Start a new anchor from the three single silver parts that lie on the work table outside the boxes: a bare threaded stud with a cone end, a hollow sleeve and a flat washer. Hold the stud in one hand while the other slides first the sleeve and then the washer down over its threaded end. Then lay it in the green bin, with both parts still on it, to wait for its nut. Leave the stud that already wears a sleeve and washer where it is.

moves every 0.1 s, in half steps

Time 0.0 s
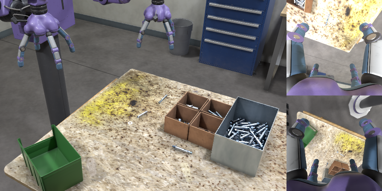C533 R404638530500600500578500562195t500390679i609500679m500609679r391500679 L518650606500600500422500438195t500610679i610500679m500390679r390500679

hold
E498490
E493465
E487435
E484415
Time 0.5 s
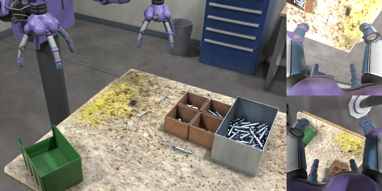C533 R404638530500600500579500562195t500390679i609500679m500609679r391500679 L518650606500600500422500438195t500610679i610500679m500390679r390500679

E484415
E488438
hold
hold
hold
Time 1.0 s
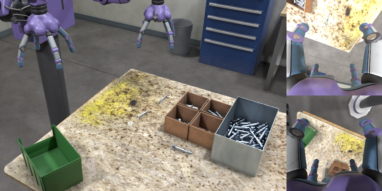C533 R404638530500600500579500562195t500390679i609500679m500609679r391500679 L518650606500600500422500438195t500610679i610500679m500390679r390500679

hold
hold
hold
R524502487500492489500t500502500i498500500m500498500r502500500 L525498499497504489500t500498500i497500500m500503500r503500500
R552504472501482476500t500512500i488500500m500488500r512500500 L554496498494508478500t500488500i488500500m500512500r512500500
R572506458502474466500 L578494499492512468500i488500500m500512500r512500500
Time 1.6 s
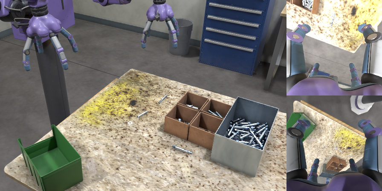C533 R412638527511599501572491568185t500397679i602500680m500602680r398500680 L526650605510599497420506441185t500603679i602500679m500398679r398500679

R584506452500470459500t500510500i489500500m500489500r511500500 L592494499492514459500t500490500i489500500m500511500r511500500
R589508449500470453500t500506499i490500499m500490499r510500499 L602492497492516454500t500494500i489500500m500511500r511500500
R588512448500470450500t500505500i489500500m500489500r511500500 L606494496490516452500t500495500i489500500m500511500r511500500
R582514451499472449500t500505500i489500500m500489500r511500500 L607496497490518449500t500495500i489500500m500511500r511500500
R577516454497474448500t500507500i488500500m500488500r512500500 L606496498490518447500t500493500i489500500m500511500r511500500
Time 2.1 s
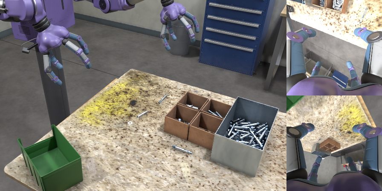C533 R435641514549587510542467584159t500408679i586500679m500586679r414500679 L554648604547587485420535452158t500592679i586500679m500414679r414500679

R572518458496476446500t500508500i489500500m500489500r511500500 L602498497491518445500t500492500i489500500m500511500r511500500
R567520461494480448500t500509500i489500500m500489500r511500500 L598498499493516446500t500492500i489500500m500511500r511500500
R563518469494484451500t500509500i488500500m500488500r512500500 L582500501494514451500t500491500i488500500m500512500r512500500
R557516474495486456500t500509500i488500500m500488500r512500500 L569500502493512455500t500491500i488500500m500512500r512500500
R549516475493488461500t500509500i488500500m500488500r512500500 L558502503493512458500t500491500i488500500m500512500r512500500
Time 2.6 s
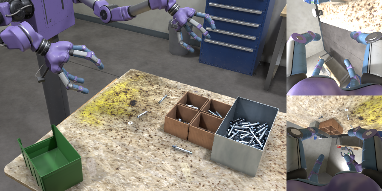C533 R452645506578560518510460591127t500422679i569500679m500569679r431500679 L577646604576559472435564458128t500579679i569500679m500431679r431500679

R540516478495492462500t500509500i488500500m500488500r512500500 L550500503496510460500t500491500i488500500m500512500r512500500
R539516479495494465500t500509500i488500500m500488500r512500500 L541502503496510463500t500491500i488500500m500512500r512500500
R540516480495494465500t500511500i488500500m500488500r512500500 L537502505496510463500t500489500i488500500m500512500r512500500
R549520483493494461500t500512500i488500500m500488500r512500500 L534504505496510458500t500488500i488500500m500512500r512500500
R553526484490498455500t500512500i487500500m500487500r513500500 L530504506496510452500t500488500i487500500m500513500r513500500
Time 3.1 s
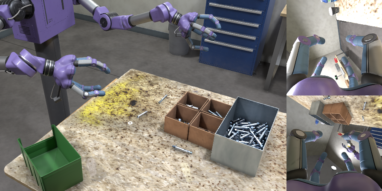C533 R463648501592532521491465593094t500438679i552500679m500552679r448500679 L587645604588529464457582462095t500563679i552500679m500448679r448500679

R559528490489502448500t500512500i487500500m500487500r513500500 L520506511496512449500t500488500i487500500m500513500r513500500
R559532493489508445500t500512500i487500500m500487500r513500500 L510506512496514446500t500487500i487500500m500513500r513500500
R557534501489518448500t500512500i487500500m500487500r513500500 L495506511498514443500t500487500i487500500m500513500r513500500
R554536510489528454500t500512500i488500500m500488500r512500500 L478506512498514443500t500487500i493500500m500506500r506500500
R553540517492538462500t500512500i494500500m500494500r506500500 L464506512498514443500t500487500i494500500m500506500r506500500
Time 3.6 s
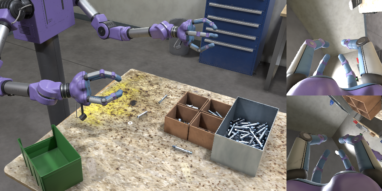C533 R479655501599490506492481598057t500456679i533500679m500533679r467500679 L586645607587486453495593463059t500543679i535500679m500464679r464500679

R553542523495544470500t500512500i495500500m500495500r505500500 L455506515498512446500t500487499i496500499m500504499r504500499
R550542528498546479500t500509500i498500499m500498499r502500499 L447504516500512450500t500495497i489500496m500511496r511500496
R548542531504546487500t500505498i489500496m500489496r511500496 L441502516502514455500t500497500i498500500m500502500r502500500
R545538531505546491500t500503500i499500500m500499500r501500500 L440502514503516456500t500494498i491500496m500509496r509500496
R539532531506544497500t500506498i492500497m500492497r508500497 L440500514503516456500t500484494i481500490m500519490r519500490
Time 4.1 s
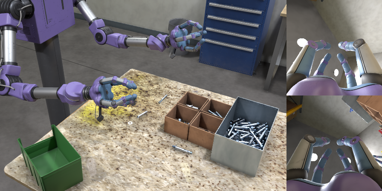C533 R491665507591476467528480594039t500467678i527500678m500527678r473500678 L571644610568454443530588464039t500531678i527500677m500473677r473500677

R538532530506542503500t500513495i485500493m500485493r515500493 L440500514503514459500t500500501i503500501m500497501r497500501
R538534530507540507500t500501500i502500500m500502500r499500500 L438500516505514460500t500499500i499500500m500501500r501500500
R546534538510540512500t500497502i508500503m500508503r492500503 L433500516506516459500t500508505i514500507m500486507r486500507
R554540545512540519500 L427498519507518457500t500503502
R555536547514530529500 L426498520507520457500
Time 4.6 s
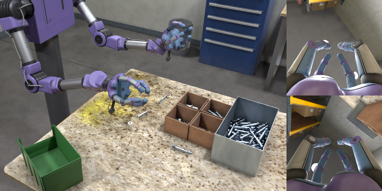C533 R503676516576489436562479576039t500470679i529500678m500529678r471500678 L553643614540437433555575463042t500531679i530500678m500470678r470500678

R552532547514518538500 L430498519506518459500
R549526544515506542500 L433498516507518460500
R547524547515496548500 L437496517507516463500
R545522548516486550500 L441494516508516466500
R542520551516478550500 L449496513506514470500
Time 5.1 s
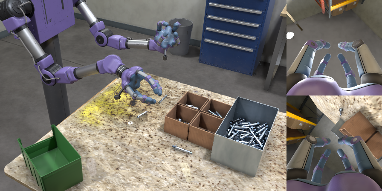C533 R515684528573528437566497575041t500469679i530500679m500530679r470500679 L535642618509434425571557458044t500532679i531500679m500468679r468500679

R540520551516476550500 L459498511504512476500
R534518551513472551500 L466498509504510482500
R530516553514470549500 L473498508504508484500
R527518556514470549500 L485498505
R526518557513468548500
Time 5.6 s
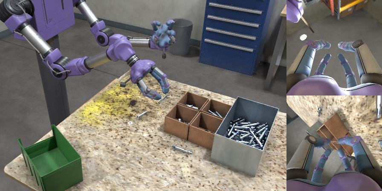C533 R524690544565565461542512590041t500469679i530500679m500530679r470500679 L527642619496436424575549455044t500532679i531500679m500468679r468500679

R523516560511468546500
R517516563511468546500
R516516567511466546500
R513516570510466545500
R509514569508466544500
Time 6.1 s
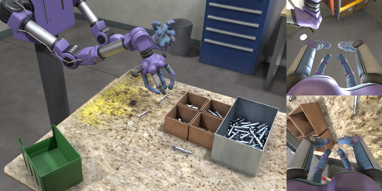C533 R527695562541590484507514599041t500469679i530500679m500530679r470500679 L528642619496436424575549455044t500532679i531500679m500468679r468500679

R506514569508468541500
R503512564508472535500
R500510555505476530500
R497508544505480524500
R497506535503482520500
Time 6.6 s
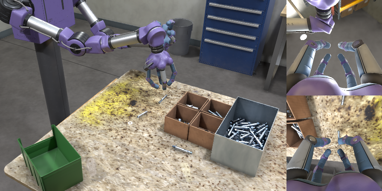C533 R526698577516599496481508598041t500469679i530500679m500530679r470500679 L528642619496436424575549455044t500532679i531500679m500468679r468500679

R497506530505486515500
R498504526503490511500
R498502514502494507500
hold
hold
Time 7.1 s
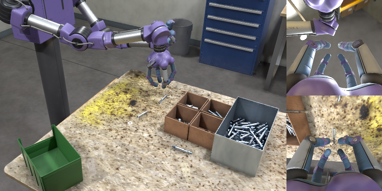C533 R526699582509600498474504596041t500469679i530500679m500530679r470500679 L528642619496436424575549455044t500532679i531500679m500468679r468500679

R501504499t500501500i499500500m500499500r501500500
R504524501t500503499i496500499m500496499r504500499
R507546501t500510496i486500494m500486494r514500494
R509562503t500504499i495500498m500495498r505500498
R508564500t500509496i487500494m500487494r513500494
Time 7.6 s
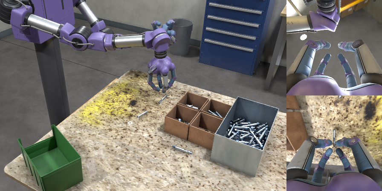C533 R527709582509600498474504596026t500476677i521500675m500521675r479500675 L528642619496436424575549455044t500532679i531500679m500468679r468500679

R506558500500500500500t500498501i501500501m500501501r499500501
R506548500t500496503i507500504m500507504r493500504
R506536500i510500505m500510505r490500505
R503526500t500496502
R503520500t500499500
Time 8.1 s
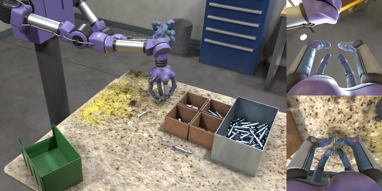C533 R528720582508600498474504596035t500472679i527500679m500527679r473500679 L528642619496436424575549455044t500532679i531500679m500468679r468500679

R503518500
hold
R500506500
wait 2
Rt500505500i496499501m500495500r505500500
hold
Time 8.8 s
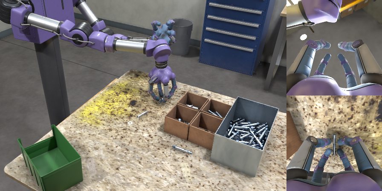C533 R528721582509600498474504596034t500473679i526501678m500527679r473500679 L527642619496436424575549455044t500532679i531500679m500468679r468500679

Rt500505500m500495500r505500500
Rt500505500i496500500m500495500r505500500
Rt500505500i496500500m500495500r505500500
Rt500505500i496500500m500495500r505500500
Rt500505500i496500501m500495500r506500500
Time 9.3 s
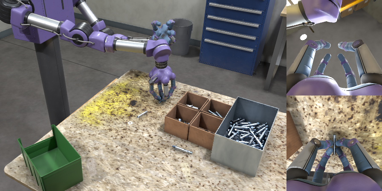C533 R528721582509600498474504596018t500482679i519500678m500519679r481500679 L528642619496436424575549455044t500532679i531500679m500468679r468500679

Rt500505500i496500501m500495500r506500500
Rt500505500i496500501m500495500r506500500
Rt500500499i500499500m500495500r506500499
Rt500502498i497499498m500497498r504500497
Rt500505496i493499495m500493495r507501495
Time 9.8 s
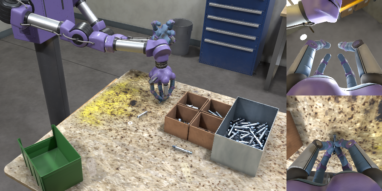C533 R528721582509600498474504596009t500485679i516500679m501514679r487499680 L528642619496436424575549455044t500532679i531500679m500468679r468500679

Ri492500496m499494496
Rt500505498
Ri495499498
Ri495498498
Rm498495497
R500498500504504498500
R501486499510508495500
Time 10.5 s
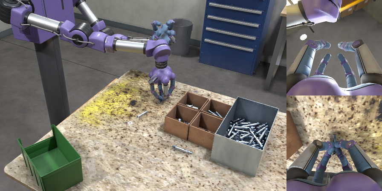C533 R529721582509600499475503597006t500487678i513501678m501513678r488499678 L528642619496436424575549455044t500532679i531500679m500468679r468500679

R504470496517516491500
R504454493521522487500t500504498i493499496m499493496r508501496
R504444490526528481500t500505497i492500495m499492495r509501495
R504436490532530478500t500506497i491500495m499490495r510501495
R503432489535532475500
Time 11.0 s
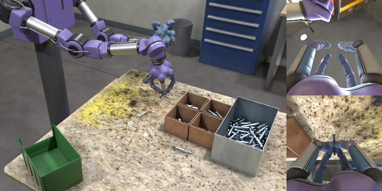C533 R530708581525596515495485599005t500488677i513501677m501513677r488499678 L528642619496436424575549455044t500532679i531500679m500468679r468500679

R501430487535534472500i491499495
R497432486535534472500r510501494
R495430487537534472500
R494428489537534472500
R491428489537534472500
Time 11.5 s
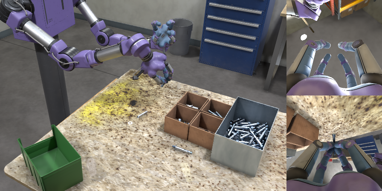C533 R530689578555578530517454587004t500488678i513501678m502512678r488499678 L528642619496436424575549455044t500532679i531500679m500468679r468500679

R491428489537532472500
R488428489536532474500
R487426490536532474500
R484424491537532472500
R484426491539532471500 L498500487
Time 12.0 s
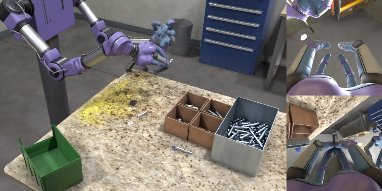C533 R528669575580551531525424560004t500488678i513501678m502512678r488499678 L528642619496436424575549455044t500532679i531500679m500468679r468500679

R483426489539530471500 L498500465499502499500
R483426489537530472500 L496500441
R483426486537530472500 L495500424
R483426489539528471500 L492500418
R481432488537524472500 L492500418501500499500
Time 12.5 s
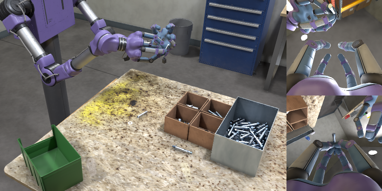C533 R524648572596519519515404524004t500488678i513501678m502512678r488499678 L526642604494435424575548453044t500532679i531500679m500468679r468500679

R483438489532522475500 L492502427
R486448489528520477500 L494500437
R488456492524516481500 L494500448
R491466495519512485500 L495498456
R493470496515510487500 L493500463
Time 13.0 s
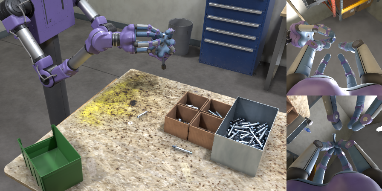C533 R520634569600498505498400498004t500488678i513501678m502512678r488499678 L524642588494435424575547454044t500532679i531500679m500468679r468500679

R493476496514508488500 L495500468503498500500
R493484496511506491500 L498500476
R496492499
hold
R501500501499500499500
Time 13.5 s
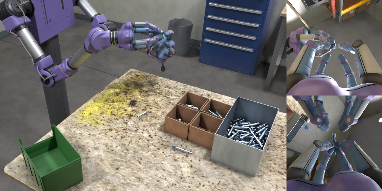C533 R519630568600492500492401491004t500488678i513501678m502512678r488499678 L524642583494436423575548455044t500532679i531500679m500468679r468500679

hold
hold
hold
R502504504501498501500 Lt500495500i495500500m500505500r505500500
R500508508503496506500
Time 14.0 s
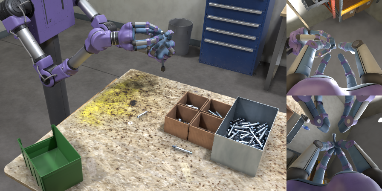C533 R519630569600492501492401491004t500488678i513501678m502512678r488499678 L524642583495436423575548455040t500530679i530500679m500470679r470500679

R500510511503494506500 Lt500495500i495500500m500505500r505500500
R500510514504494504500 Lt500493497i490500496m500510496r510500496
R500514517503496503500 Lt500495500i495500500m500505500r505500500
R500514517 Lt500496500i496500500m500504500r504500500
R500510511 Lt500498502i499500502m500502502r501500502
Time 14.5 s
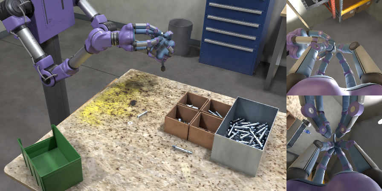C533 R519634573600495504495401489004t500488678i513501678m502512678r488499678 L524642583495436423575548455025t500522679i522500679m500478679r478500679

R502506507 Lt500491495i486500493m500514493r513500493
R502504504 Lt500499499i499500499m500501499r501500499
Lt500501501i501500501m500499501r499500501
R500500500 Lt500504503m500494504
Lm500497502
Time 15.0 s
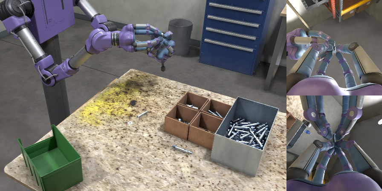C533 R519634574600495504496401489004t500488678i513501678m502512678r488499678 L524642583494436423575548455022t500521679i520500679m500480679r479500679

Lt500495500i496500500m500504500r504500500
Li495500500m500505500r505500500
Lt500495500i495500500m500505500r505500500
Lt500495500i495500500m500505500r505500500
Lt500495500i495500500m500506500r505500500
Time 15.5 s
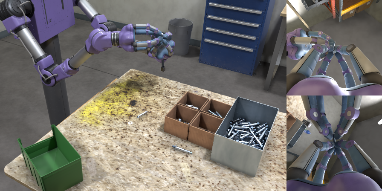C533 R519634574600495504496401489004t500488678i513501678m502512678r488499678 L524642583495436423575548455010t500514679i515500679m500485679r484500679

Lt500495500i494500500m500506500r506500500
Lt500498499i498500499m500503499r503500499
Lt500490493i485500490m500516489r515500490
Lt500481487i473500480m500529479r528500480
Lt500475482i465500473m500536472r535500473
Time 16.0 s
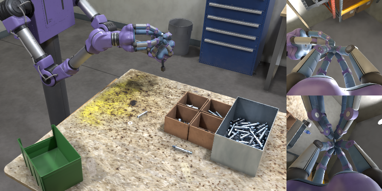C533 R519634574600495504496401489004t500488678i513501678m502512678r488499678 L524642583494436423575548455005t500512678i512500678m500487679r487500678

Lt500476484i467500475m500534474
Lr533500475
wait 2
Rt500504497i493499495m498494495r507501495
Rt500495499i503499498m498503498r497501498
Rt500485501i513499501m498514501r486501501
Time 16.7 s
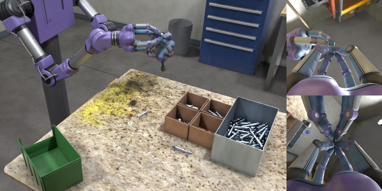C533 R519634574600495504496401489007t500486677i514500676m501513676r487499677 L524642583495436423575548455004t500512678i512500678m500487678r488500678

Rt500482502i517500502m498518502r482501502
Ri515500503m499516503r483501503
Rr491501501
hold
Rm500501500r499500500
R497500500
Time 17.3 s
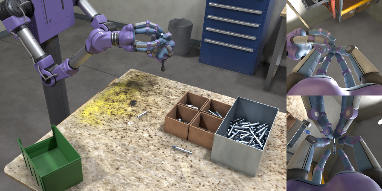C533 R519634574600495504495401489041t500469679i530500679m500530679r470500679 L524642583495436423575548455004t500512678i512500678m500487678r488500678

R492500500
R482502499 L500500508
R474502498 L503500523499500501500
R474502495504502507500 L507500534
R480506489512508517500 L505500535
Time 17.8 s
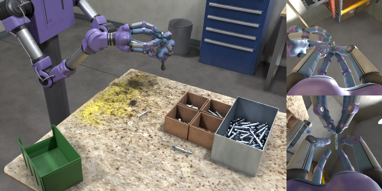C533 R515635573600497504497401487041t500469679i530500679m500530679r470500679 L524642587495436424575548455004t500512678i512500678m500487678r488500678

R485514481521514525500 L504500528
R488530472526520533500
R489544468529524539500 L500500503499500501500
R489554468531526540500
R491560469531528540500
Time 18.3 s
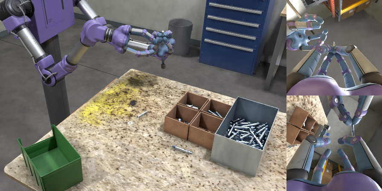C533 R511645566596527489521409463041t500469679i530500679m500530679r470500679 L525642591495435424575548454004t500512678i512500678m500487678r488500678

R492564468531530540500
R493566469531530540500
R493568469531530540500
R494570472531532540500
R494570472529532542500
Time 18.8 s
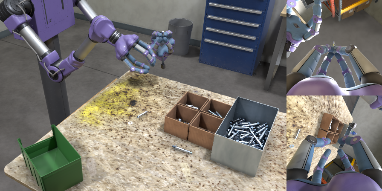C533 R508664557575563478535435432041t500469679i530500679m500530679r470500679 L525642591495435424575548455004t500512678i512500678m500487678r488500678

R492570473528532540500
R492572473528532540500 Li468499476m498534474r533501476
R492574473528534540500
R494572475527534539500
R491570478525534537500
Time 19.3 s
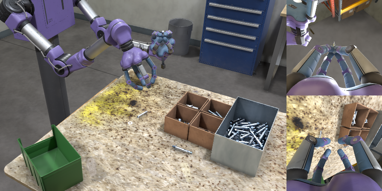C533 R505684550540589481528468410041t500469679i530500679m500530679r470500679 L525642591496435424575548455004t500512678i512500678m500487678r488500678

R492568482524532536500
R494562483524528533500
R495554487521526528500
R493544490516522524500
R494536495513518518500 L500498500
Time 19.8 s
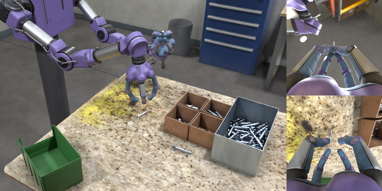C533 R502700547509599493510492401041t500469679i530500679m500530679r470500679 L525642591496435424575548455004t500512678i512500678m500487678r488500678

R496528496512514514500
R499524499509512511500
R499516501506508508500
hold
R500502500
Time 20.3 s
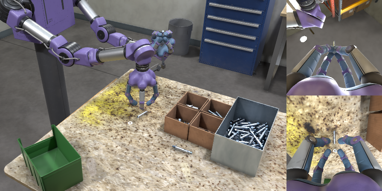C533 R501705546499600500501500400041t500469679i530500679m500530679r470500679 L525642591495435424575548455004t500512678i512500678m500487678r488500678

hold
hold
R500524500t500501500i499500500m500499500r501500500
R501548501
R500558503
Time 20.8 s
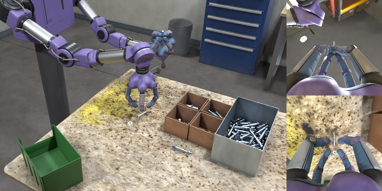C533 R501711546499600500501500400040t500470679i530500679m500530679r470500679 L525642591495435424575548455004t500512678i512500678m500487678r488500678

R500550503
R500540503
R500530500
R500522500
R500518500
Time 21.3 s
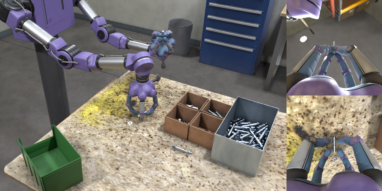C533 R501720547500600500501500400040t500470679i530500679m500530679r471500679 L525642591495435424575548455004t500512678i512500678m500487678r488500678

hold
R500506500
hold
R500506500500500500500
Rt500505500i495500500m500495500r505500500
hold
Rt500505500i495500500
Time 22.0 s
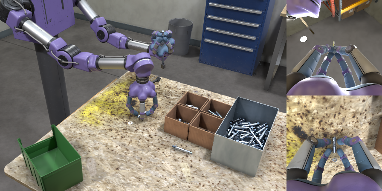C533 R501721547500600500501500400033t500474679i526500679m499527679r473500679 L525642591495435424575548454004t500512678i512500678m500487678r488500678

Rt500505500i495500500m501495500r505500500
Rt500505500i495500500m501495500r505500500
Rt500505500i495500500m500495500r505500500
Rt500505500i495500500m500495500r505500500
Rt500503500i495500500m500495500r505500500
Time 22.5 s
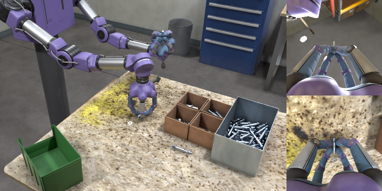C533 R502721547500600500501500400020t500481679i520500679m500520679r480500679 L525642591495435424575548454004t500512678i512500678m500487678r488500678

R497506500t500499500i500500499m500499500r505500500
Rt500503498i495500497m500496497r504500497
Rt500506496i492499495m499493495r507501495
Rt500506497r505501496
Ri493498497m498494497
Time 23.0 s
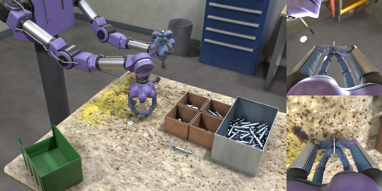C533 R501721547500600500501500400015t500483678i518501678m501517677r484499677 L525642591495435424575548454004t500512678i512500678m500487678r488500678

Rm498495498
hold
Ri494497497r503503499
hold
R500502500500498500500
R500490500496494496500
R501474499491490489500
R506452500487482482500
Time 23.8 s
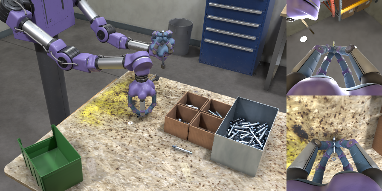C533 R502719547504600497505497400012t500485677i516501677m501516677r484500677 L525642591495435424575548454004t500512678i512500678m500487678r488500678

R507436501481476476500t500503499i495497498m498496498r505502497
R511422503478472471500
R511414503476470467500m497495498
R514408502474470464500i494499497m499495497r505500497
R513410504474468464500
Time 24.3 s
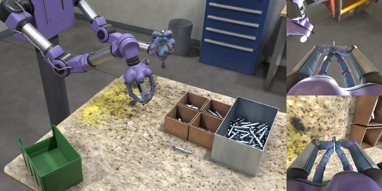C533 R506698547534592482526472407011t500485677i516501678m501516677r484499677 L525642591495435424575548454004t500512678i512500678m500487678r488500678

R514410505472468465500
R516412504471470464500
R516410507472470463500 Lt500478485i468499477m498535473r533502475
R514410505472470463500
R513412507472470463500t500501499m498496498
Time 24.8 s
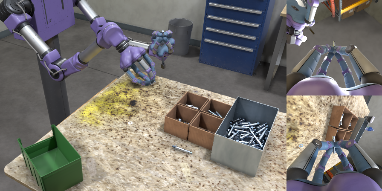C533 R511673548567570475535440428008t500487677i512500676m502515676r485498676 L525642591495435424575548454004t500512678i512500678m500488678r488500678

R513412507471472461500
R513412510469472463500
R513412510469472463500
R513412510471472461500i498500499
R513412510471474461500t500498501i502500501m498500500r501502500
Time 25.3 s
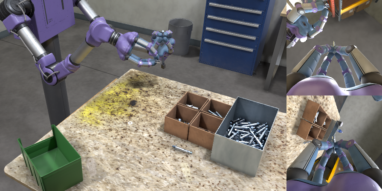C533 R515648551591537481525414456008t500487676i512500676m502515676r485498676 L525642591495435424575548454004t500512678i512500678m500488678r488500678

R512416511469476463500i503500501r500502500
R510422512472478465500t500499500i501500500m498499499r502502499
R509432508477480470500t500502499i497500498m499495498r505502498
R507440507479484472500 L500500497
R506452505484488476500 L498500484
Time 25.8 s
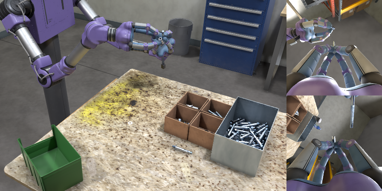C533 R518628554600506494504402482009t500486676i512500675m502515677r485498677 L525642590495435424575548455004t500512678i512500678m500488678r488500678

R504460507485490481500m498496498 L496500469501500499500
R503466506488492483500 L495500462
R503472503491494486500 L496500469
R501484501494496492500 L498500482501500501500
hold
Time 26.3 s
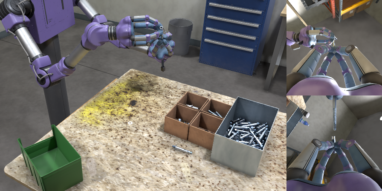C533 R518619555600492500492401491008t500487676i512500675m502515677r485498677 L524642583495436423575548455004t500512678i512500678m500488678r488500678

hold
hold
hold
hold
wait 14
R501502501505488510500
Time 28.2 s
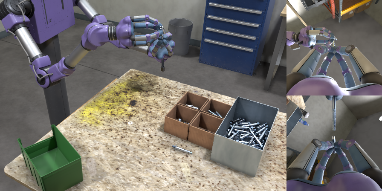C533 R518619556600492501493401491008t500487676i512500675m502515677r485498677 L524642583495436423575549455004t500512678i512500678m500488678r488500678

R501502501508478518500
R499500499508474521500
R497500500505476518500
R499498499503484514500
R500498500502490507500
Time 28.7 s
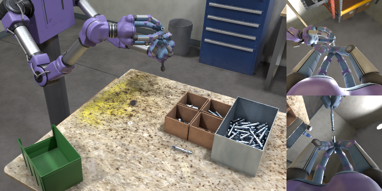C533 R518620556598507519510401486008t500487676i512500675m502515677r485498677 L524642583495436423575549455004t500512678i512500678m500488678r488500678

hold
hold
R500500500501500501500
hold
hold
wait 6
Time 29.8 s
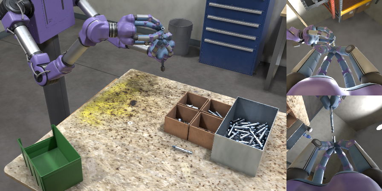C533 R518620556598508521511402486008t500487676i512500675m502515677r485498677 L524642583495436423575549455004t500512678i512500678m500488678r488500678

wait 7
Li469500477m499535472r533500475
hold
hold
R501502501
R501504501499498501500
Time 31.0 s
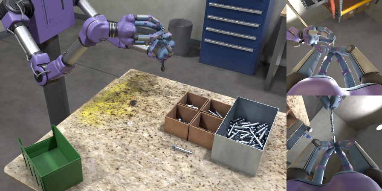C533 R518620557597508521511402486008t500487676i512500675m502515677r485498677 L524642583495436423575549455004t500512678i512500678m500488678r488500678

R500506503
R500504503499498501500
hold
hold
R500502503
R500504506
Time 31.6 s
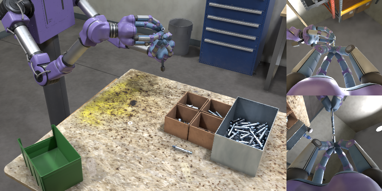C533 R518621557597509522512402487008t500487676i512500675m502515677r485498677 L524642583495436423575549455004t500512678i512500678m500488678r488500678

R500506506
R500506506
R500504506
R500504506
R500506506
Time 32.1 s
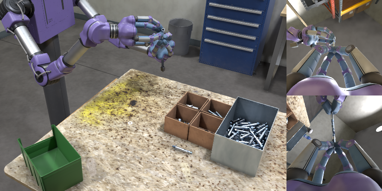C533 R519622559597509522512402487008t500487676i512500675m502515677r485498677 L524642583495436423575549455004t500512678i512500678m500488678r488500678

R500506506r504502497
R500504506
hold
hold
hold
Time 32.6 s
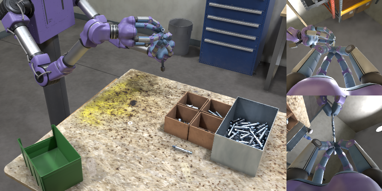C533 R519623560597509522512402487008t500487676i512500675m502515677r485498676 L524642583495436423575549455004t500512678i512500678m500488678r488500678

hold
hold
hold
Lt500477484i469499477m499534473r533501475
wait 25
R500496497
R500494494
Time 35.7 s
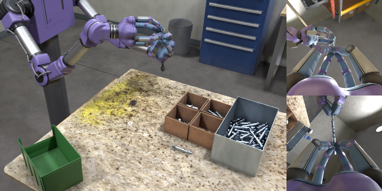C533 R519622559597509522512402487008t500487676i512500675m502515677r485498676 L524642583495436423575549455004t500512678i512500678m500488678r488500678

R500494492
R500494492
hold
hold
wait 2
Li469498477m498534473r533502475
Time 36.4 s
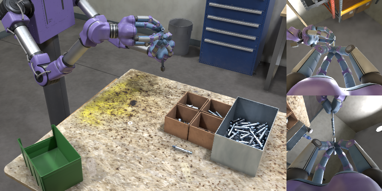C533 R518622558597509522512402487008t500487676i512500675m502515677r485498676 L524642583495436423575549455004t500512678i512500678m500488678r488500678

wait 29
Li469499478m498534474
hold
hold
hold
hold
hold
R499500501
R497502503
R497504503
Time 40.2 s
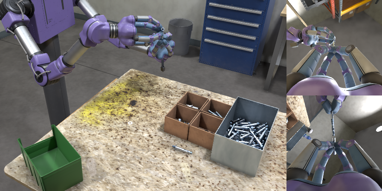C533 R518622559597509522512402487008t500487676i512500675m502515677r485498676 L524642583495436423575549455004t500512678i512500678m500488678r488500678

R499504504
hold
hold
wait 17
R501500501
R500502503
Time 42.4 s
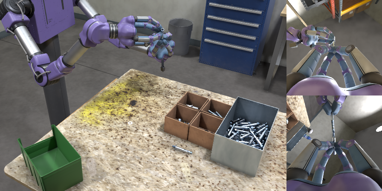C533 R518622559597509522512402487008t500487676i512500675m502515677r485498676 L524642583495436423575549455004t500512678i512500678m500488678r488500678

R500504506
R500504506
R502506507
R500508508
hold
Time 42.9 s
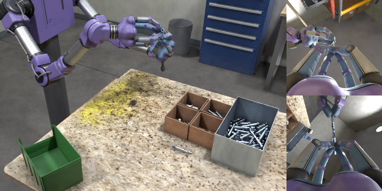C533 R518624561597509522512402487008t500487676i512500675m502515677r485498676 L524642583495436423575549455004t500512678i512500678m500488678r488500678

R500502503
hold
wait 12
R502504507
R500510514
R501518523
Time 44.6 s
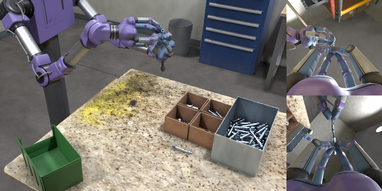C533 R518625563597509522512402487008t500487676i512500675m502515677r485498676 L524642583495436423575549455004t500512678i512500678m500488678r488500678

R501522525
R502526530
R502524530
R501524528
R501520525
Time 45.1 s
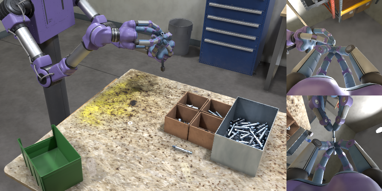C533 R519631570597509522512402487008t500487676i512500675m502515677r485498676 L524642583495436423575549455004t500512678i512500678m500488678r488500678

R502516521
R502514516r504502498
R500508508t500496500i503500500m498501499r499502499
Rt500489502i512500502m498509501r491502501
Rt500484502i518500503m498515502r485502502
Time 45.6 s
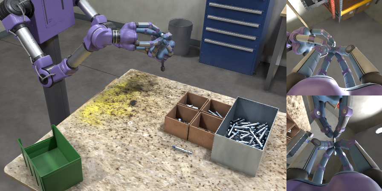C533 R519634573597509522512402487014t500483676i515500675m501516676r483499676 L524642583495436423575549455004t500512678i512500678m500488678r488500678

Rt500486503i516500504m499515503r486501503
Rt500492501
hold
Rm500501500
hold
R496500499
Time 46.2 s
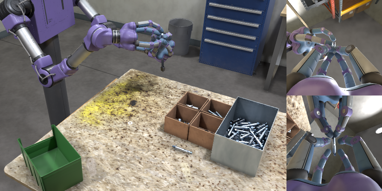C533 R519634573597509522512402487042t500469679i530500679m500531679r470500679 L524642583495436423575549455004t500512678i512500678m500488678r488500678

R490498496
R480494492 Lt500476484i470500478m499534474r533501475
R473490485
R467484474
R462476464
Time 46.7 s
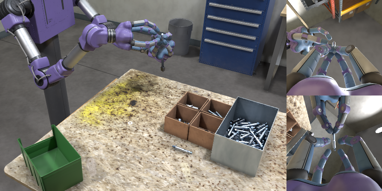C533 R513632570597509522512402487042t500469679i530500679m500530679r470500679 L524642583495436423575549455004t500512678i512500678m500488678r488500678

R465472461
R471472464
R484482479
R494494492
hold
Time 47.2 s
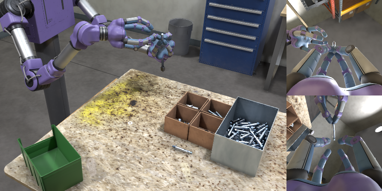C533 R507627563597509522512402487042t500469679i530500679m500530679r470500679 L524642583495436423575549455004t500512678i512500678m500488678r488500678

hold
Ri501500500m500501500r499500500
Rt500489504i517500505m500512504r483500505
Rt500463508i556500506m500537507r443500507
Rt500442505i583500497m500562504r414500496
Rt500438498i596500476m500567497r411500480
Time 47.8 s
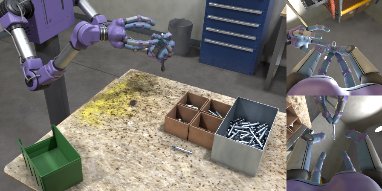C533 R507627563597509522512402487106t500436686i576500687m500562686r422500687 L524642583495436423575549455004t500512678i512500678m500488678r488500678

Rt500455493m500548493r440500477
Rt500475493
Ri512500490r484500489
Ri506500494r489500492
Ri504500496r491500493
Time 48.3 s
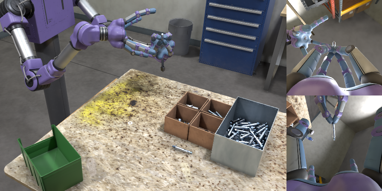C533 R507627563597509522512402487195t500390679i643500660m500609679r359500661 L524642583495436423575549455004t500512678i512500678m500488678r488500678

hold
R500502500499500501500t500508501m500495500 L497500503t500474481i466499475m498537470r536501471
R498514493499502507500t500514501m500489500 L495504517500506500500t500472479i464499472m498539467r539501468
R495528487499502516500t500513500m500489499 L488508536500514500500t500471479i463499471m498540467
R494542480499504521500t500509499m500490499 L483508556500520500500
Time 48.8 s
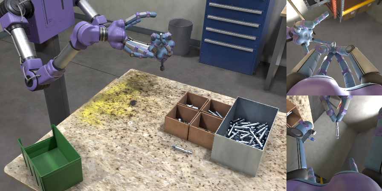C533 R507630562597514521517402487178t500402679i646500657m500599679r354500657 L523643587492436423573549452004t500511678i512500678m500488678r488500678

R492548479498504526500t500505499m500490499 L476512569501524501500r539501467
R491556475497506530500t500504500m500488500 L474514577501526501500m499540466
R491560472497506533500t500505500m500488500 L472514579501528501500
R489564471498508534500t500507500m500487500 L471512580503528500500
R488564472498508534500t500508500m500487500 L471510580503528500500
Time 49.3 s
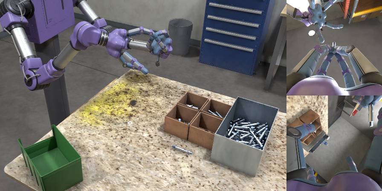C533 R504646555591539516541410487153t500411679i646500657m500583679r354500657 L515646606476438425559551438004t500511678i512500678m500488678r488500678

R488564472498508534500t500508500m500487500 L470510581503528503500
R488564472498506534500t500508500m500487500 L471510577503526503500
R487564473498506534500t500508500m500488500 L472510570504524501500
R487564473497508533500t500508500m500488500 L475508562503522500500
R487564473497508533500t500509500m500488500 L480506553501518501500
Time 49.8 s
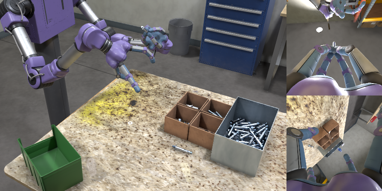C533 R500664547576565510565426485122t500423679i646500657m500565679r354500657 L507649625462440429544555429004t500511678i512500678m500488678r488500678

R487564473498508534500t500509500m500488500 L483506544501516501500
R487564473497508535500t500511500m500488500 L485504536501512501500
R487564473497508535500t500512500m500488500 L489502529500510500500
R485564475497508535500t500512500m500488496 L493502519500506500500
R485566475500508535500t500512500m500488491
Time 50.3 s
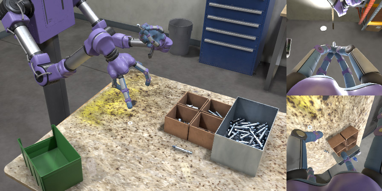C533 R495682540553585504584449481088t500440679i646500657m500547678r354500657 L504650634456441433536557426004t500511678i512500678m500488678r488500678

R485564475498508534500t500512500m500488487
R485562478498508534500t500512499m500488488
R485558481498508531500t500512494m500489492
R488554483499508530500t500512489m500491496
R488548486498506528500t500511488m500496499
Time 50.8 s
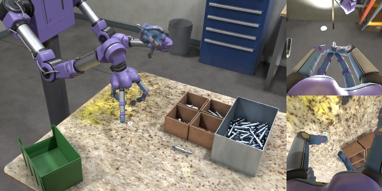C533 R491698534526597501594475475051t500459673i646500657m500529663r354500657 L504650634455441433536557426004t500511678i512500678m500488678r488500678

R490542490498504526500t500512490m500497500
R491538492498504520500t500510494
R493532493498506517500t500508497
R496528496499504516500t500500501i500500501m500496498r501500501
R499524499500504514500t500501499i496500503m500487492r503500503
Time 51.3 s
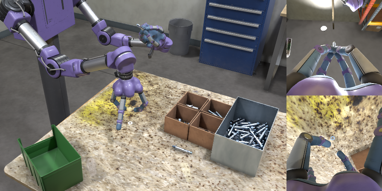C533 R488708532507600500596493472034t500472663i646500657m500526663r354500657 L504650634455441433536557426004t500511678i512500678m500488678r488500678

R499522499500504511500t500498499i500501500m499500500r501500500
R499520499499502510500t500503498i501500500m500502501r500500499
Rt500502500m500507504r498500498
R500502500
R499500501500500500500
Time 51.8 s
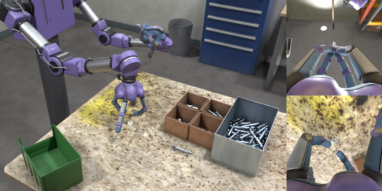C533 R487712532500600500595500470032t500473663i646500658m500525662r354500657 L504650634455441433536557426004t500511678i512500678m500488678r488500678

hold
R500504500
R500520500
R499540499
R500548500
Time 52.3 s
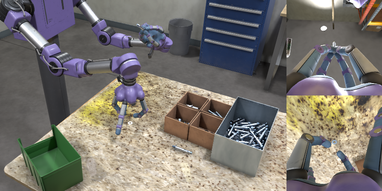C533 R487716532500600500595500470033t500474663i645500659m500526663r354500657 L504650634455441433536557426004t500511678i512500678m500488678r488500678

R500542500
R500534500
R500526500
R500520500500502500500
R500514500
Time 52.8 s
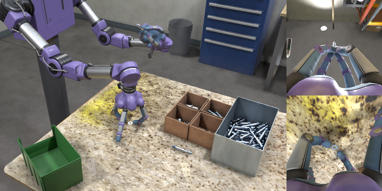C533 R487725532500600500595500470033t500474663i645500659m500526663r354500657 L504650634455441433536557426004t500511678i512500678m500488678r488500678

R500508500
Lm498540466r539501468
hold
hold
Rt500505500m500496500
hold
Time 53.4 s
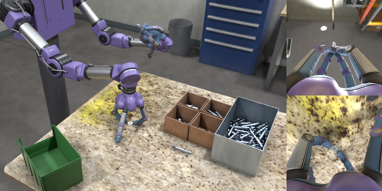C533 R487726532500600500595500469029t500476662i645500659m500524662r354500657 L504650634455441433536557426004t500511678i512500678m500488678r488500678

Rm500496500
R500502500t500504500m500496500
Rt500504501m500496501
Rt500504501m500496501
Rt500504501m500496501
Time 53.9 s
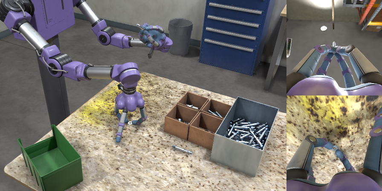C533 R487726532500600500595500469016t500483663i645500659m500518663r354500657 L504650634455441433536557426004t500511678i512500678m500488678r488500678

Rt500505500m500495500
Rt500501500m500499500
Rt500502498i499500500m500496497r503500502
Rt500503496i495500504m500495495r507500506
Rt500503497i492500506r508500506
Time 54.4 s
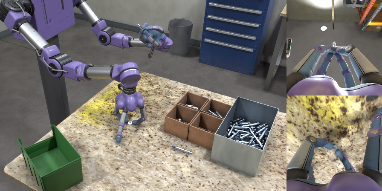C533 R487726532500600500595500469015t500483663i639500663m500518663r358500661 L504650634455441433536557426004t500511678i512500678m500488678r488500678

Rt500504497i494500505m500494496r508500506
Rt500504498i495500504m500494497r508500506
Ri496500503r508500506
hold
Ri495500503r508500505
R499502501r508500505
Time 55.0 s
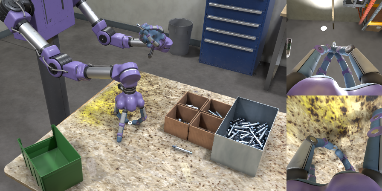C533 R487725532500600500595500469015t500483663i637500665m500518663r364500666 L504650634455441433536557426004t500511678i512500678m500488678r488500678

R499494501i494500504r508500505
R500486500i492500505r508500505
R500478500i492500505r508500505
R501466501503498497500i493500505r507500504
R502450504507494490500i493500504r506500504
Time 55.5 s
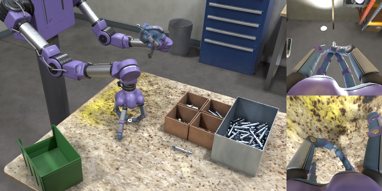C533 R487721532501600500595499470015t500483663i628500671m500518663r375500672 L504650634455441433536557426004t500511678i512500678m500488678r488500678

R500432511514490483500
R502418521519488477500i499500500
R504410531520486473500i499500500
R504406540520484473500i498500501
R503406547522484474500
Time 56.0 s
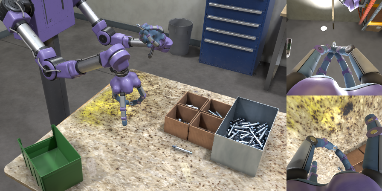C533 R489699539521597516596482479015t500483663i623500674m500518663r379500675 L504650634455441433536557426004t500511678i512500678m500488678r488500678

R501406548523484475500
R500408550523484475500 L498500487
R499406548522484477500 L495500462
R497408550522484477500 L493500438500502500500t501471479r538502469
R496408551521484478500 L489500421t501471479
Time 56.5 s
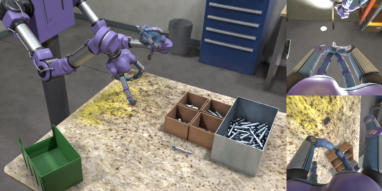C533 R489674553538585536593464488015t500483663i621500675m500518663r379500675 L503650627455441433536557426004t500511678i512500678m500488678r488500678

R494408553522484480500 L488498414t501471479
R492408553521484481500 L486498415t501471479
R491412550519486482500 L488500423t501471479
R493416548518486484500 L490500432t501471479
R493424543518486487500 L493500444t501471479
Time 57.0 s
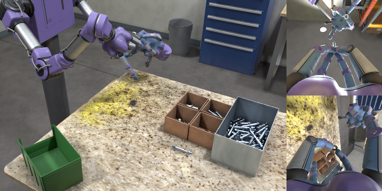C533 R487650567545571555587451493015t500483663i621500675m500518663r379500675 L500650606455441434535556425004t500511678i512500678m500488678r488500678

R493436537517488488500 L492500454t501471479
R492446531512490490500 L495498462t501471479
R494456527510492493500 L495498468t501471479
R496464521508492494500 L495500476t501471479
R498470517508494494500 L497502489t501471479
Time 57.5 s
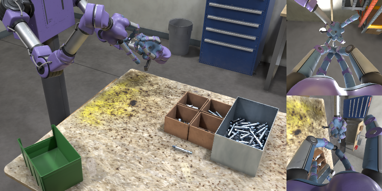C533 R486636575545561565583444495015t500483663i621500675m500518663r379500675 L498650596455441433535557426004t500511678i512500678m500488678r488500678

R497478511504496496500 Lt501471479
R497490506 Lt501471479
R499496501501500499500 Lt501471479
R500500500 Lt501471479
Lt501471479
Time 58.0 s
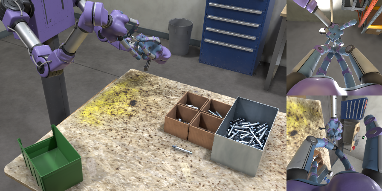C533 R485633577545558567582443495015t500483663i621500675m500518663r379500675 L498650596455441433536557426004t500511678i512500678m500488678r488500678

Lt501471479
R502504504 Lt501471479
R505510510 Lt501471479
R508514515 Lt501471479
R509514514 Lt501471479
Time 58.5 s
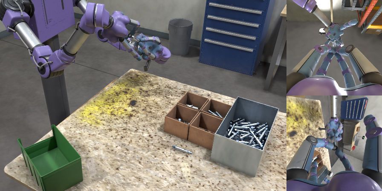C533 R486635579545558567582443495015t500483663i621500675m500518663r379500675 L498650596455441433536557426004t500511678i512500678m500488678r488500678

R506510511 Lt501471479
Lt501471479
R500502503 Lt501471479
Lt501471479
Lt501471479
Lt501471479
Lt501471479
Lt501471479
R501502501 Lt501471479
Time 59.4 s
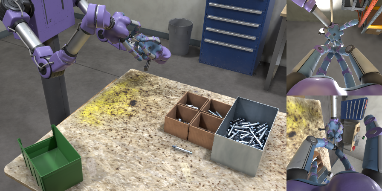C533 R487636580545558567582443495015t500483663i621500675m500518663r379500675 L498650596455441433536557426004t500511678i512500678m500488678r488500678

R503504503 Lt501471479
R503504506 Lt501471479
R504504507 Lt501471479
R504506507 Lt501471479
R503506506 Lt501471479
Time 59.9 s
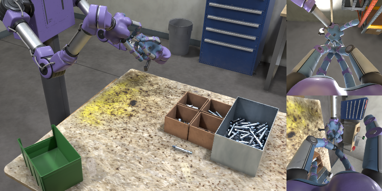C533 R488638582545558568582443495015t500483663i621500675m500518663r379500675 L498650596455441433536557426004t500511678i512500678m500488678r488500678

Lt501471479
Lt501471478i463499470
Lt501471478
Lt501471478
R501500501 Lt501471479m498541466
R504504504 Lt501472479i463499471
R506506505 Lt501472479
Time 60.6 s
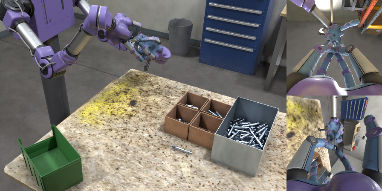C533 R489638583545558567582443495015t500483663i621500675m500518663r379500675 L498650596455441433536557426004t500511678i512500678m500488678r488500678

R503504506 Lt501471479r538501469
R502502504t500502499m499497498 Lt501471479
Rt500501500m500499500 Lt501471479
Rt500498500m500502500 Lt501472479
Rt500495500m500505500 Lt501472479
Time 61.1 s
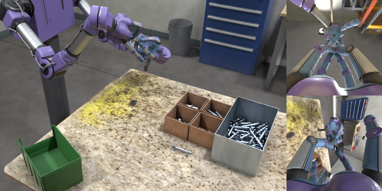C533 R489639583545558567582443495016t500483663i621500675m500518663r379500675 L498650596455441433536557426004t500511678i512500678m500488678r488500678

Rt500488500i507500496m500511500r493500496 Lt501472479
Rt500490500i516500490m500509500r484500490 Lt501471479
Ri516500490r484500489 Lt501471479
Ri516500489m500502500r485500489 Lt501472479
Ri512500491r489500491 Lt501472479
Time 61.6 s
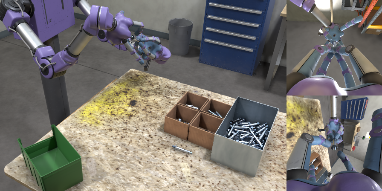C533 R489639583545558567582443495036t500472663i639500663m500528663r362500663 L498650596455441433536557426004t500511678i512500678m500488678r488500678

Rr491500493 Lt501472479
R499500499i505500496 Lt501471479
R498498496 Lt501472479
R494492492 Lt501472479
R488484483i501500499 Lt501472479
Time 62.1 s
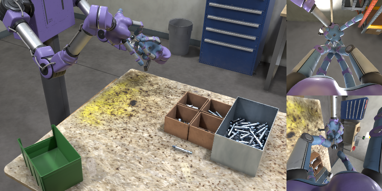C533 R488638582545558568582443495037t500472663i645500659m500528663r354500658 L498650596455441433536557426004t500511678i512500678m500488678r488500678

R482478475 Lt501471479
R481474468 Lt501472479
R482474469i502500498 Lt501472479
R485478475 Lt501472479
R488486483 Lt501472479
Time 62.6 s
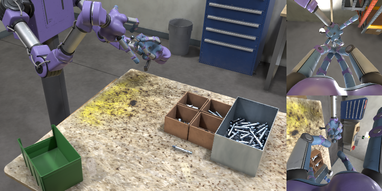C533 R484632575545558567582443495037t500472663i644500659m500528663r354500658 L498650596455441433536557426004t500511678i512500678m500488678r488500678

R494494492 Lt501472479
Lt501472479m498541465
Lt501472479
Lt501472479
Rt500497502i501500499m500503502r502500501 Lt501472479
Rt500480513i493500506m500521513r510500508 Lt501472479
Rt500451519i480500513m500544518r522500515 Lt501472479
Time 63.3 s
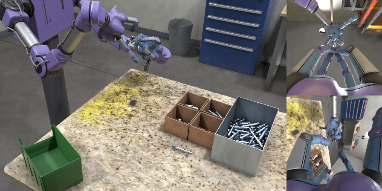C533 R483631574545558567582443495057t500461671i640500663m500538671r359500662 L498650596455441433536557426004t500511678i512500678m500488678r488500678

Rt500437515i473500516m500571514r530500518 Lt501472479
Rt500441504i473500514m500558505r527500515 Lt501472479
Rt500462496m500542497r517500508 Lt501472479
Lt501472479
Lt501472479
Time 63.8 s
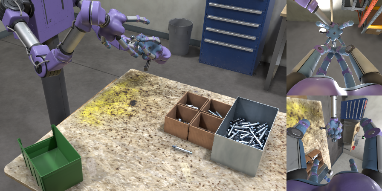C533 R483631574545558567582443495195t500391679i611500679m500608679r389500679 L498650596455441433536557426004t500511678i512500678m500488678r488500678

Lt501472479
Ri499500500 Lt501472479
R500500500499502501500t500514500i487500500m500488500r513500500 L501502496504500501500t501472479
R500498500497510503500 L507506490511500505500t501472479
R503500500496516504500i489500499m500489499 L512510484517502511500t501472479
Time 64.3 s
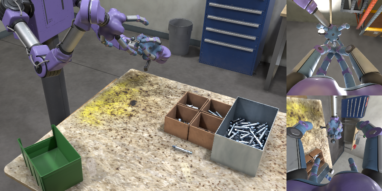C533 R483631574548560565582444492176t500403679i599500679m500598679r402500679 L499651595456444430534562429004t500511678i512500678m500488678r488500678

R504506498496522504500t500506500i490500499m500490499r510500499 L515514478520502514500t501472479
R510510495495526506500t500505500i489500500m500489500r511500500 L516516474523502516500t501472479
R514512494495528506500t500505500i488500500m500488500r512500500 L516516474525502518500t501472479
R518516495495530506500t500505500i488500500m500487500r512500500 L516516474526500516500t501472479
R520522494493532507500t500507500i488500500m500488500r512500500 L518518473526500516500t501472479
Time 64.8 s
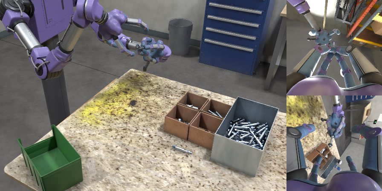C533 R487635572558565548581447474152t500411679i583500679m500582679r417500679 L503656588462454420522580444004t500511678i512500678m500488678r488500678

R520524494493532507500t500508500i488500500m500488500r512500500 L518518473527500518500t501472479
R521524492495532506500t500509500i488500500m500488500r512500500 L518516475526500519500t501472479
R521526492495532506500t500509500i488500500m500488500r512500500 L516514474525500518500t501472479
R521526492495532506500t500509500i488500500m500488500r512500500 L516514474526500516500t501472479
R522526491495532506500t500509500i488500500m500488500r512500500 L516516474526498516500t501472479
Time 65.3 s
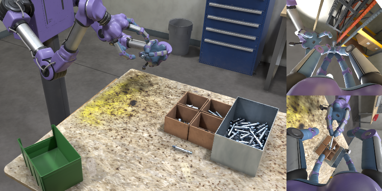C533 R493642569565571527573450453121t500424679i565500679m500565679r435500679 L508660580468469411508593465004t500511678i512500678m500488678r488500678

R522526491496532504500t500509500i488500500m500488500r512500500 L515518476525498518500t501472479
R521524492494532503500t500511500i488500500m500488500r512500500 L515516476525498518500t501472479
R520526494495532506500t500512500i488500500m500488500r512500500 L515514476523498516500t501472479
R517526494495532506500t500512500i488500500m500488500r512500500 L514510480522498515500t501472479
R515522492496530504500t500512500i488500500m500488500r512500500 L511510483519498512500t501472479
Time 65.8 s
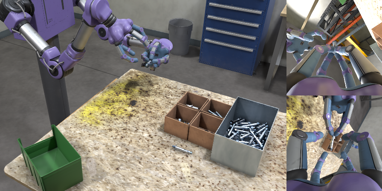C533 R498649566566575504559451436086t500441679i548500679m500547679r452500679 L512665574473483405493599485004t500511678i512500678m500488678r488500678

R514520494496526504500t500512500i488500500m500488500r512500500 L508508486516498509500t501472479
R514518497496524504500t500512500i488500500m500488500r512500500 L507508487513498510500t501472479
R513516495496522504500t500512500i488500500m500488500r512500500 L505504491510498507500t501472479
R511514497496520504500t500512500i494500500m500495500r506500500 L504504493509498505500t501472479
R508514497499518504500t500512500i494500500m500494500r506500500 L503502494506500505500t501472479
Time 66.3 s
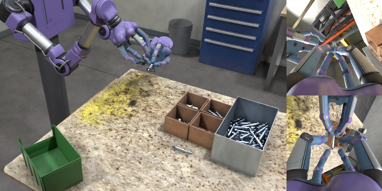C533 R502653565563577489547451426053t500460679i533500679m500533679r467500679 L513667571475491404487599494004t500511678i512500678m500488678r488500678

R507512498499516504500t500512500m500497500 L501502496503500503500t501472479
R507510498497514503500t500502499i494500498m500494498r506500498 Lt501472479
R507508498499510501500t500504500i498500500m500499500r502500500 Lt501472479
R506508500499510501500t500502499i496500498m500496498r504500498 Lt501472479
R506508497497510503500t500506498i493500497m500493497r507500497 Lt501472479
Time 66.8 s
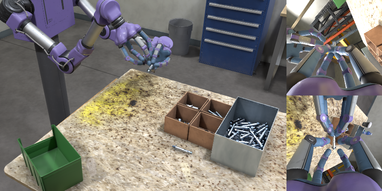C533 R503656564559578481539452422040t500469678i528500678m500528678r472500678 L513667571475492403486599495004t500511678i512500678m500488678r488500678

R506506500499508501500t500501500i499500500m500499500r501500500 Lt501472479
Rt500502499i497500499m500497499r503500499 Lt501472479
Rt500498501i503500501m500503501r497500501 Lt501472479
Rt500500501i504500502m500504502r496500502 Lt501472479
Rr496500502 Lt501472479
R503508497i503500501 Lt501472479
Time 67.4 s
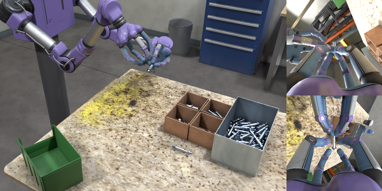C533 R504656564558579480538452421039t500470679i528500679m500528679r471500679 L513667571475492403486599495004t500511678i512500678m500488678r488500678

R510518493 Lt501472479
R517526488500502500500m500501500r499500500 Lt501472479
R521530487 Lt501472479
R518528490 Lt501472479
R513520493 Lt501472479
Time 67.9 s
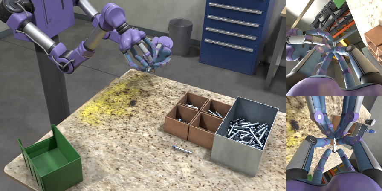C533 R508663561558579479537452421040t500470679i529500679m500530679r470500679 L514667571475492403486599495004t500511678i512500678m500488678r488500678

R508512497 Lt501472479
R507508498 Lt501472479
Lt501472479
Lt501472479
Lt501472479
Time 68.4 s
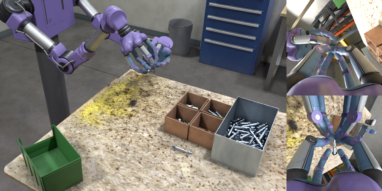C533 R509665560558579479537452421040t500470679i530500679m500530679r470500679 L513667571475492403486599495004t500511678i512500678m500488678r488500678

Lt501472479
Lt501472479
Rt500505500i496500500m500495500r505500500 Lt501472479
Lt501472479
Rt500505500i496500500m500495500r505500500 Lt501472479
Rt500505500i495500500m500494500r506500500 Lt501472479
Rt500505500i495500500m500494500r505500500 Lt501472479
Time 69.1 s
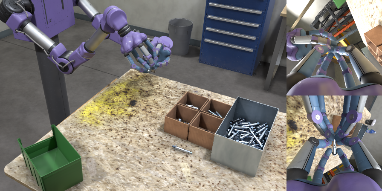C533 R509665560558579479537452421027t500477679i525500679m500524679r476500679 L513667571475492403486599495004t500511678i512500678m500488678r488500678

Rt500505500i495500500m500494500r506500500 Lt501472479
Rt500505500i495500500m500494500r506500500 Lt501472479
Rt500501500i495500500m500499499r506500499 Lt501472479
Rt500502498i496500498m499494497r504500497 Lt501472479
Rt500504497i493499496m499491495r507501496 Lt501472479
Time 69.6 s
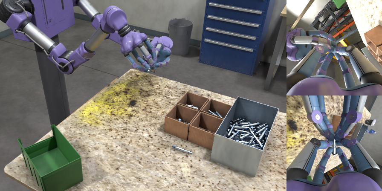C533 R509665560558579479537452421020t500480679i520501679m501520679r481499679 L513667571475492403486599495004t500511678i512500678m500488678r488500678

Rt500505497r505501496 Lt501472479
Rt500504498i495498497m499493496r505502497 Lt501472479
Rm498494497 Lt501472479
Rr504503498 Lt501472479
Lt501472479
Lt501485491i480499488m499523485r521501487
Lt500501500i499500500m500501500r501500500
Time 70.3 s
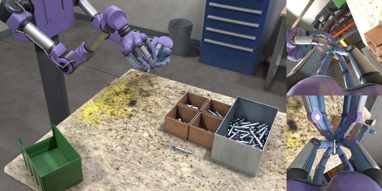C533 R509665560558579479537452421018t500481678i519501678m502518678r482499678 L513667571475492404486599495004t500512678i512500678m500488678r488500678

Lt500502500i502500500m500498500r498500500
Ri496496498m496495498 Lt500504499i504500499m500496499r496500499
Lt500510499i510500499m500490499r490500499
Lt500514500i515500500m500486500r486500500
Lt500511501i512500501m500489501r489500501
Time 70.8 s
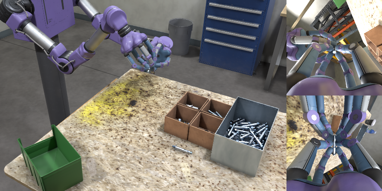C533 R509665560558579479537452421018t500481678i519501678m501518679r482499678 L513667571475492403486599495022t500522678i521500677m500481677r479500678

Rr504504498 Lt500505501i506500501m500490502r494500501
Li503500502m500491503r499500501
Li503500502m500491503
L500498500m500491503
L502498504i504500502m500491504
R496504493500500503500 L502498510
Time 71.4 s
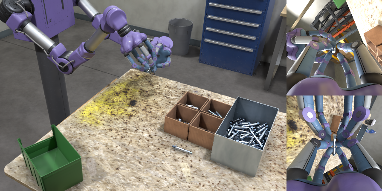C533 R509664560558579479537452420018t500481678i519502678m501519679r481499678 L514667572475492404486599495034t500527679i527500679m500474677r473500679

R487508476499496504500 L503500520m499492504
R473510453500492506500 L508502529i499500500
R461512436502488507500m496494497r505504498 L511506538i498500499m500502500
R454514426502486510500 L513506545m500506498
R450516419502484513500 L513504551
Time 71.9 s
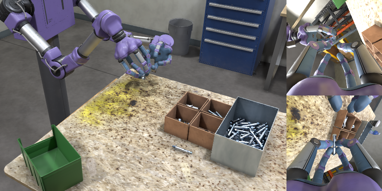C533 R501668548555582484546455423018t500481678i519501678m501519679r481499679 L516668580475492403486599495038t500527679i527500679m500469681r473500679

R447516417503484514500 L513504553
R444514417502484513500 L511506549
R441514420502484513500 L511504541
R443512421502484513500 L509502531
R443512421502484513500 L505502518
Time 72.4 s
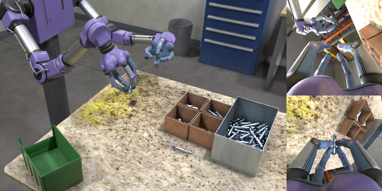C533 R486672527547588493562462431018t500481678i519501678m501519679r481499679 L519669592475492403486599495035t500527679i527500679m500473679r473500679

R440512421500484514500 L502500507
R438512422499486513500
R437510424499486513500
R436510425499484513500 L500500500
R436510425497484511500
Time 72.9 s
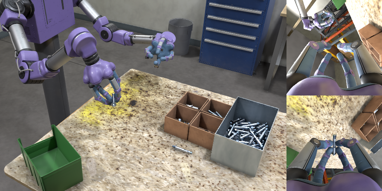C533 R469675507537593500575470441018t500481678i519501678m501519679r481499679 L519669593475492403486599495035t500527679i527500679m500473679r473500679

R434510427497484511500
R434510427497486511500
R433510428496486513500
R432510430496484513500
R430508431496484513500
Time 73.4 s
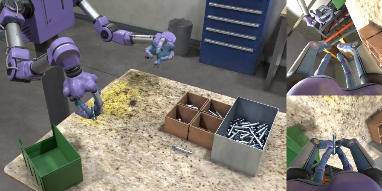C533 R451678487526596502586478453018t500481678i519501678m501519679r481499679 L519669593475492403486599495035t500527679i527500679m500473679r473500679

R430508431496486513500
R429508433495484511500r506505497
R427508434495484511500
R427510437493484513500
R430510440493484513500
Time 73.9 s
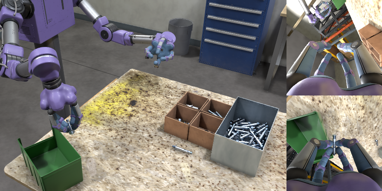C533 R432680470516599502594486468018t500481678i519501678m501519679r481499679 L519669593475492403486599495035t500527679i527500679m500473679r473500679

R433510445492484512500
R442512454493484510500
R451514462493486510500
R464516468495488509500
R472518477495488509500
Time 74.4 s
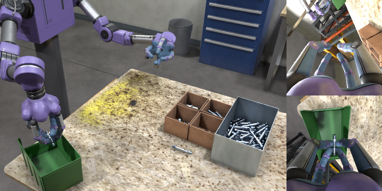C533 R417684458507600498598493482018t500481678i519501678m501519679r481499679 L519669593475492404486599495035t500527679i527500679m500473679r473500679

R484518485493488507500
R491514492495490506500
R497508497
hold
hold
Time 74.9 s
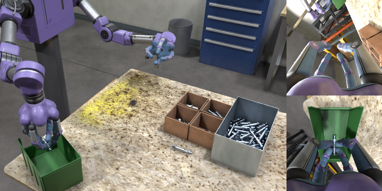C533 R415687455503600496599497488018t500481678i519501678m501519679r481499679 L519669593475492404486599495035t500527679i527500679m500473679r473500679

hold
R501526499
R501554499
R501574499
R501580499
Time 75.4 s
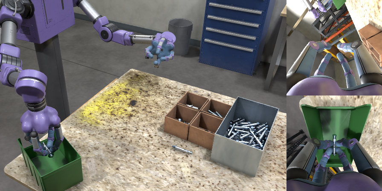C533 R415697455503600496599497488018t500481678i519501678m501519679r481499679 L519669593475492404486599495035t500527679i527500679m500473679r473500679

R503580500500502500500
R503574500
R501562499
R501550499
R501538499499500499500
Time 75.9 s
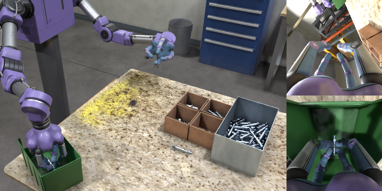C533 R415715455503600496599497487018t500481678i519501678m501519679r481499679 L519669593475492403486599495035t500527679i527500679m500473679r473500679

R500528500
R500518500
R503514500
R503508500
R500502500
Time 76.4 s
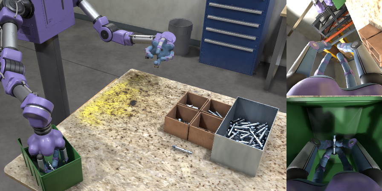C533 R416720455503600496599496487018t500481678i519501678m501519679r481499679 L519669593475492404486599495035t500527679i527500679m500473679r473500679

hold
hold
hold
R500500500
hold
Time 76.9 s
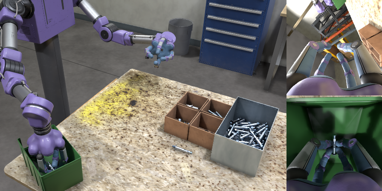C533 R416720455503600496599496487018t500481678i519501678m501519679r481499679 L519669593475492404486599495035t500527679i527500679m500473679r473500679

Rt500502499i497496498r505504497
Rt500501500i499498500m498498499r502502499
Rt500499500i501500500m500501500r499500500
Rt500497500i503500500m500503500r497500500
Rt500495500i505500500m500505500r495500500
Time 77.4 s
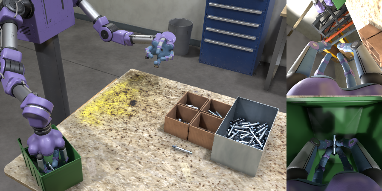C533 R416720455503600496599496487022t500479678i521501678m501520679r480499679 L519669593475492404486599495035t500527679i527500679m500473679r473500679

Rt500490500i510499500m499511500r489501500
Rt500493500i507499500m499509500r491501500
Ri505499501m499506500
hold
R500496500
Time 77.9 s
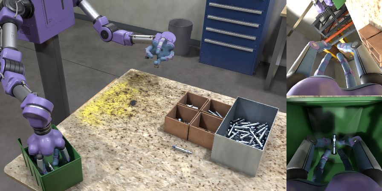C533 R416720455503600496599496487038t500471678i529500679m500529679r470500678 L519669593475492404486599495035t500527679i527500679m500473679r473500679

R500490500
R500474500
R500458500
R500436500
R500416500
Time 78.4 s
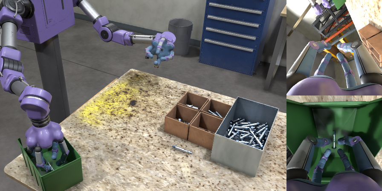C533 R416709455503600495599496487039t500471678i529500679m500529679r470500678 L519669593475492404486599495035t500527679i527500679m500473679r473500679

R500400500
R500396500
R500408500
R500426500
R500450500
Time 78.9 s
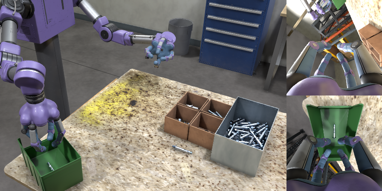C533 R416685455503600495599496487039t500471678i529500679m500529679r470500678 L519669593475492404486599495035t500527679i527500679m500473679r473500679

R500466500
R501484501
R500494500
hold
hold
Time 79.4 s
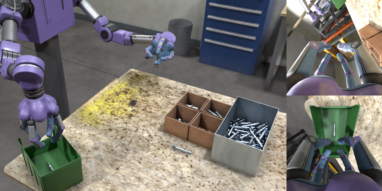C533 R416682455503600496599496487039t500471678i529500679m500529679r470500678 L519669593475492404486599495035t500527679i527500679m500473679r473500679

hold
hold
hold
hold
hold
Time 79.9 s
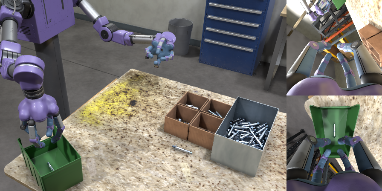C533 R416682455503600496599496487039t500471678i529500679m500529679r470500678 L519669593475492404486599495035t500527679i527500679m500473679r473500679

hold
hold
hold
hold
hold
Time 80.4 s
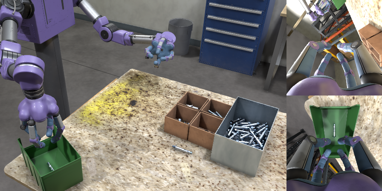C533 R416682455503600496599496487039t500471678i529500679m500529679r470500678 L519669593475492404486599495035t500527679i527500679m500473679r473500679

hold
hold
hold
hold
hold
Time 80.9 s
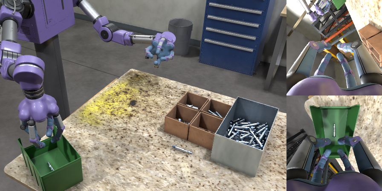C533 R416682455503600496599496487039t500471678i529500679m500529679r470500678 L519669593475492404486599495035t500527679i527500679m500473679r473500679

done
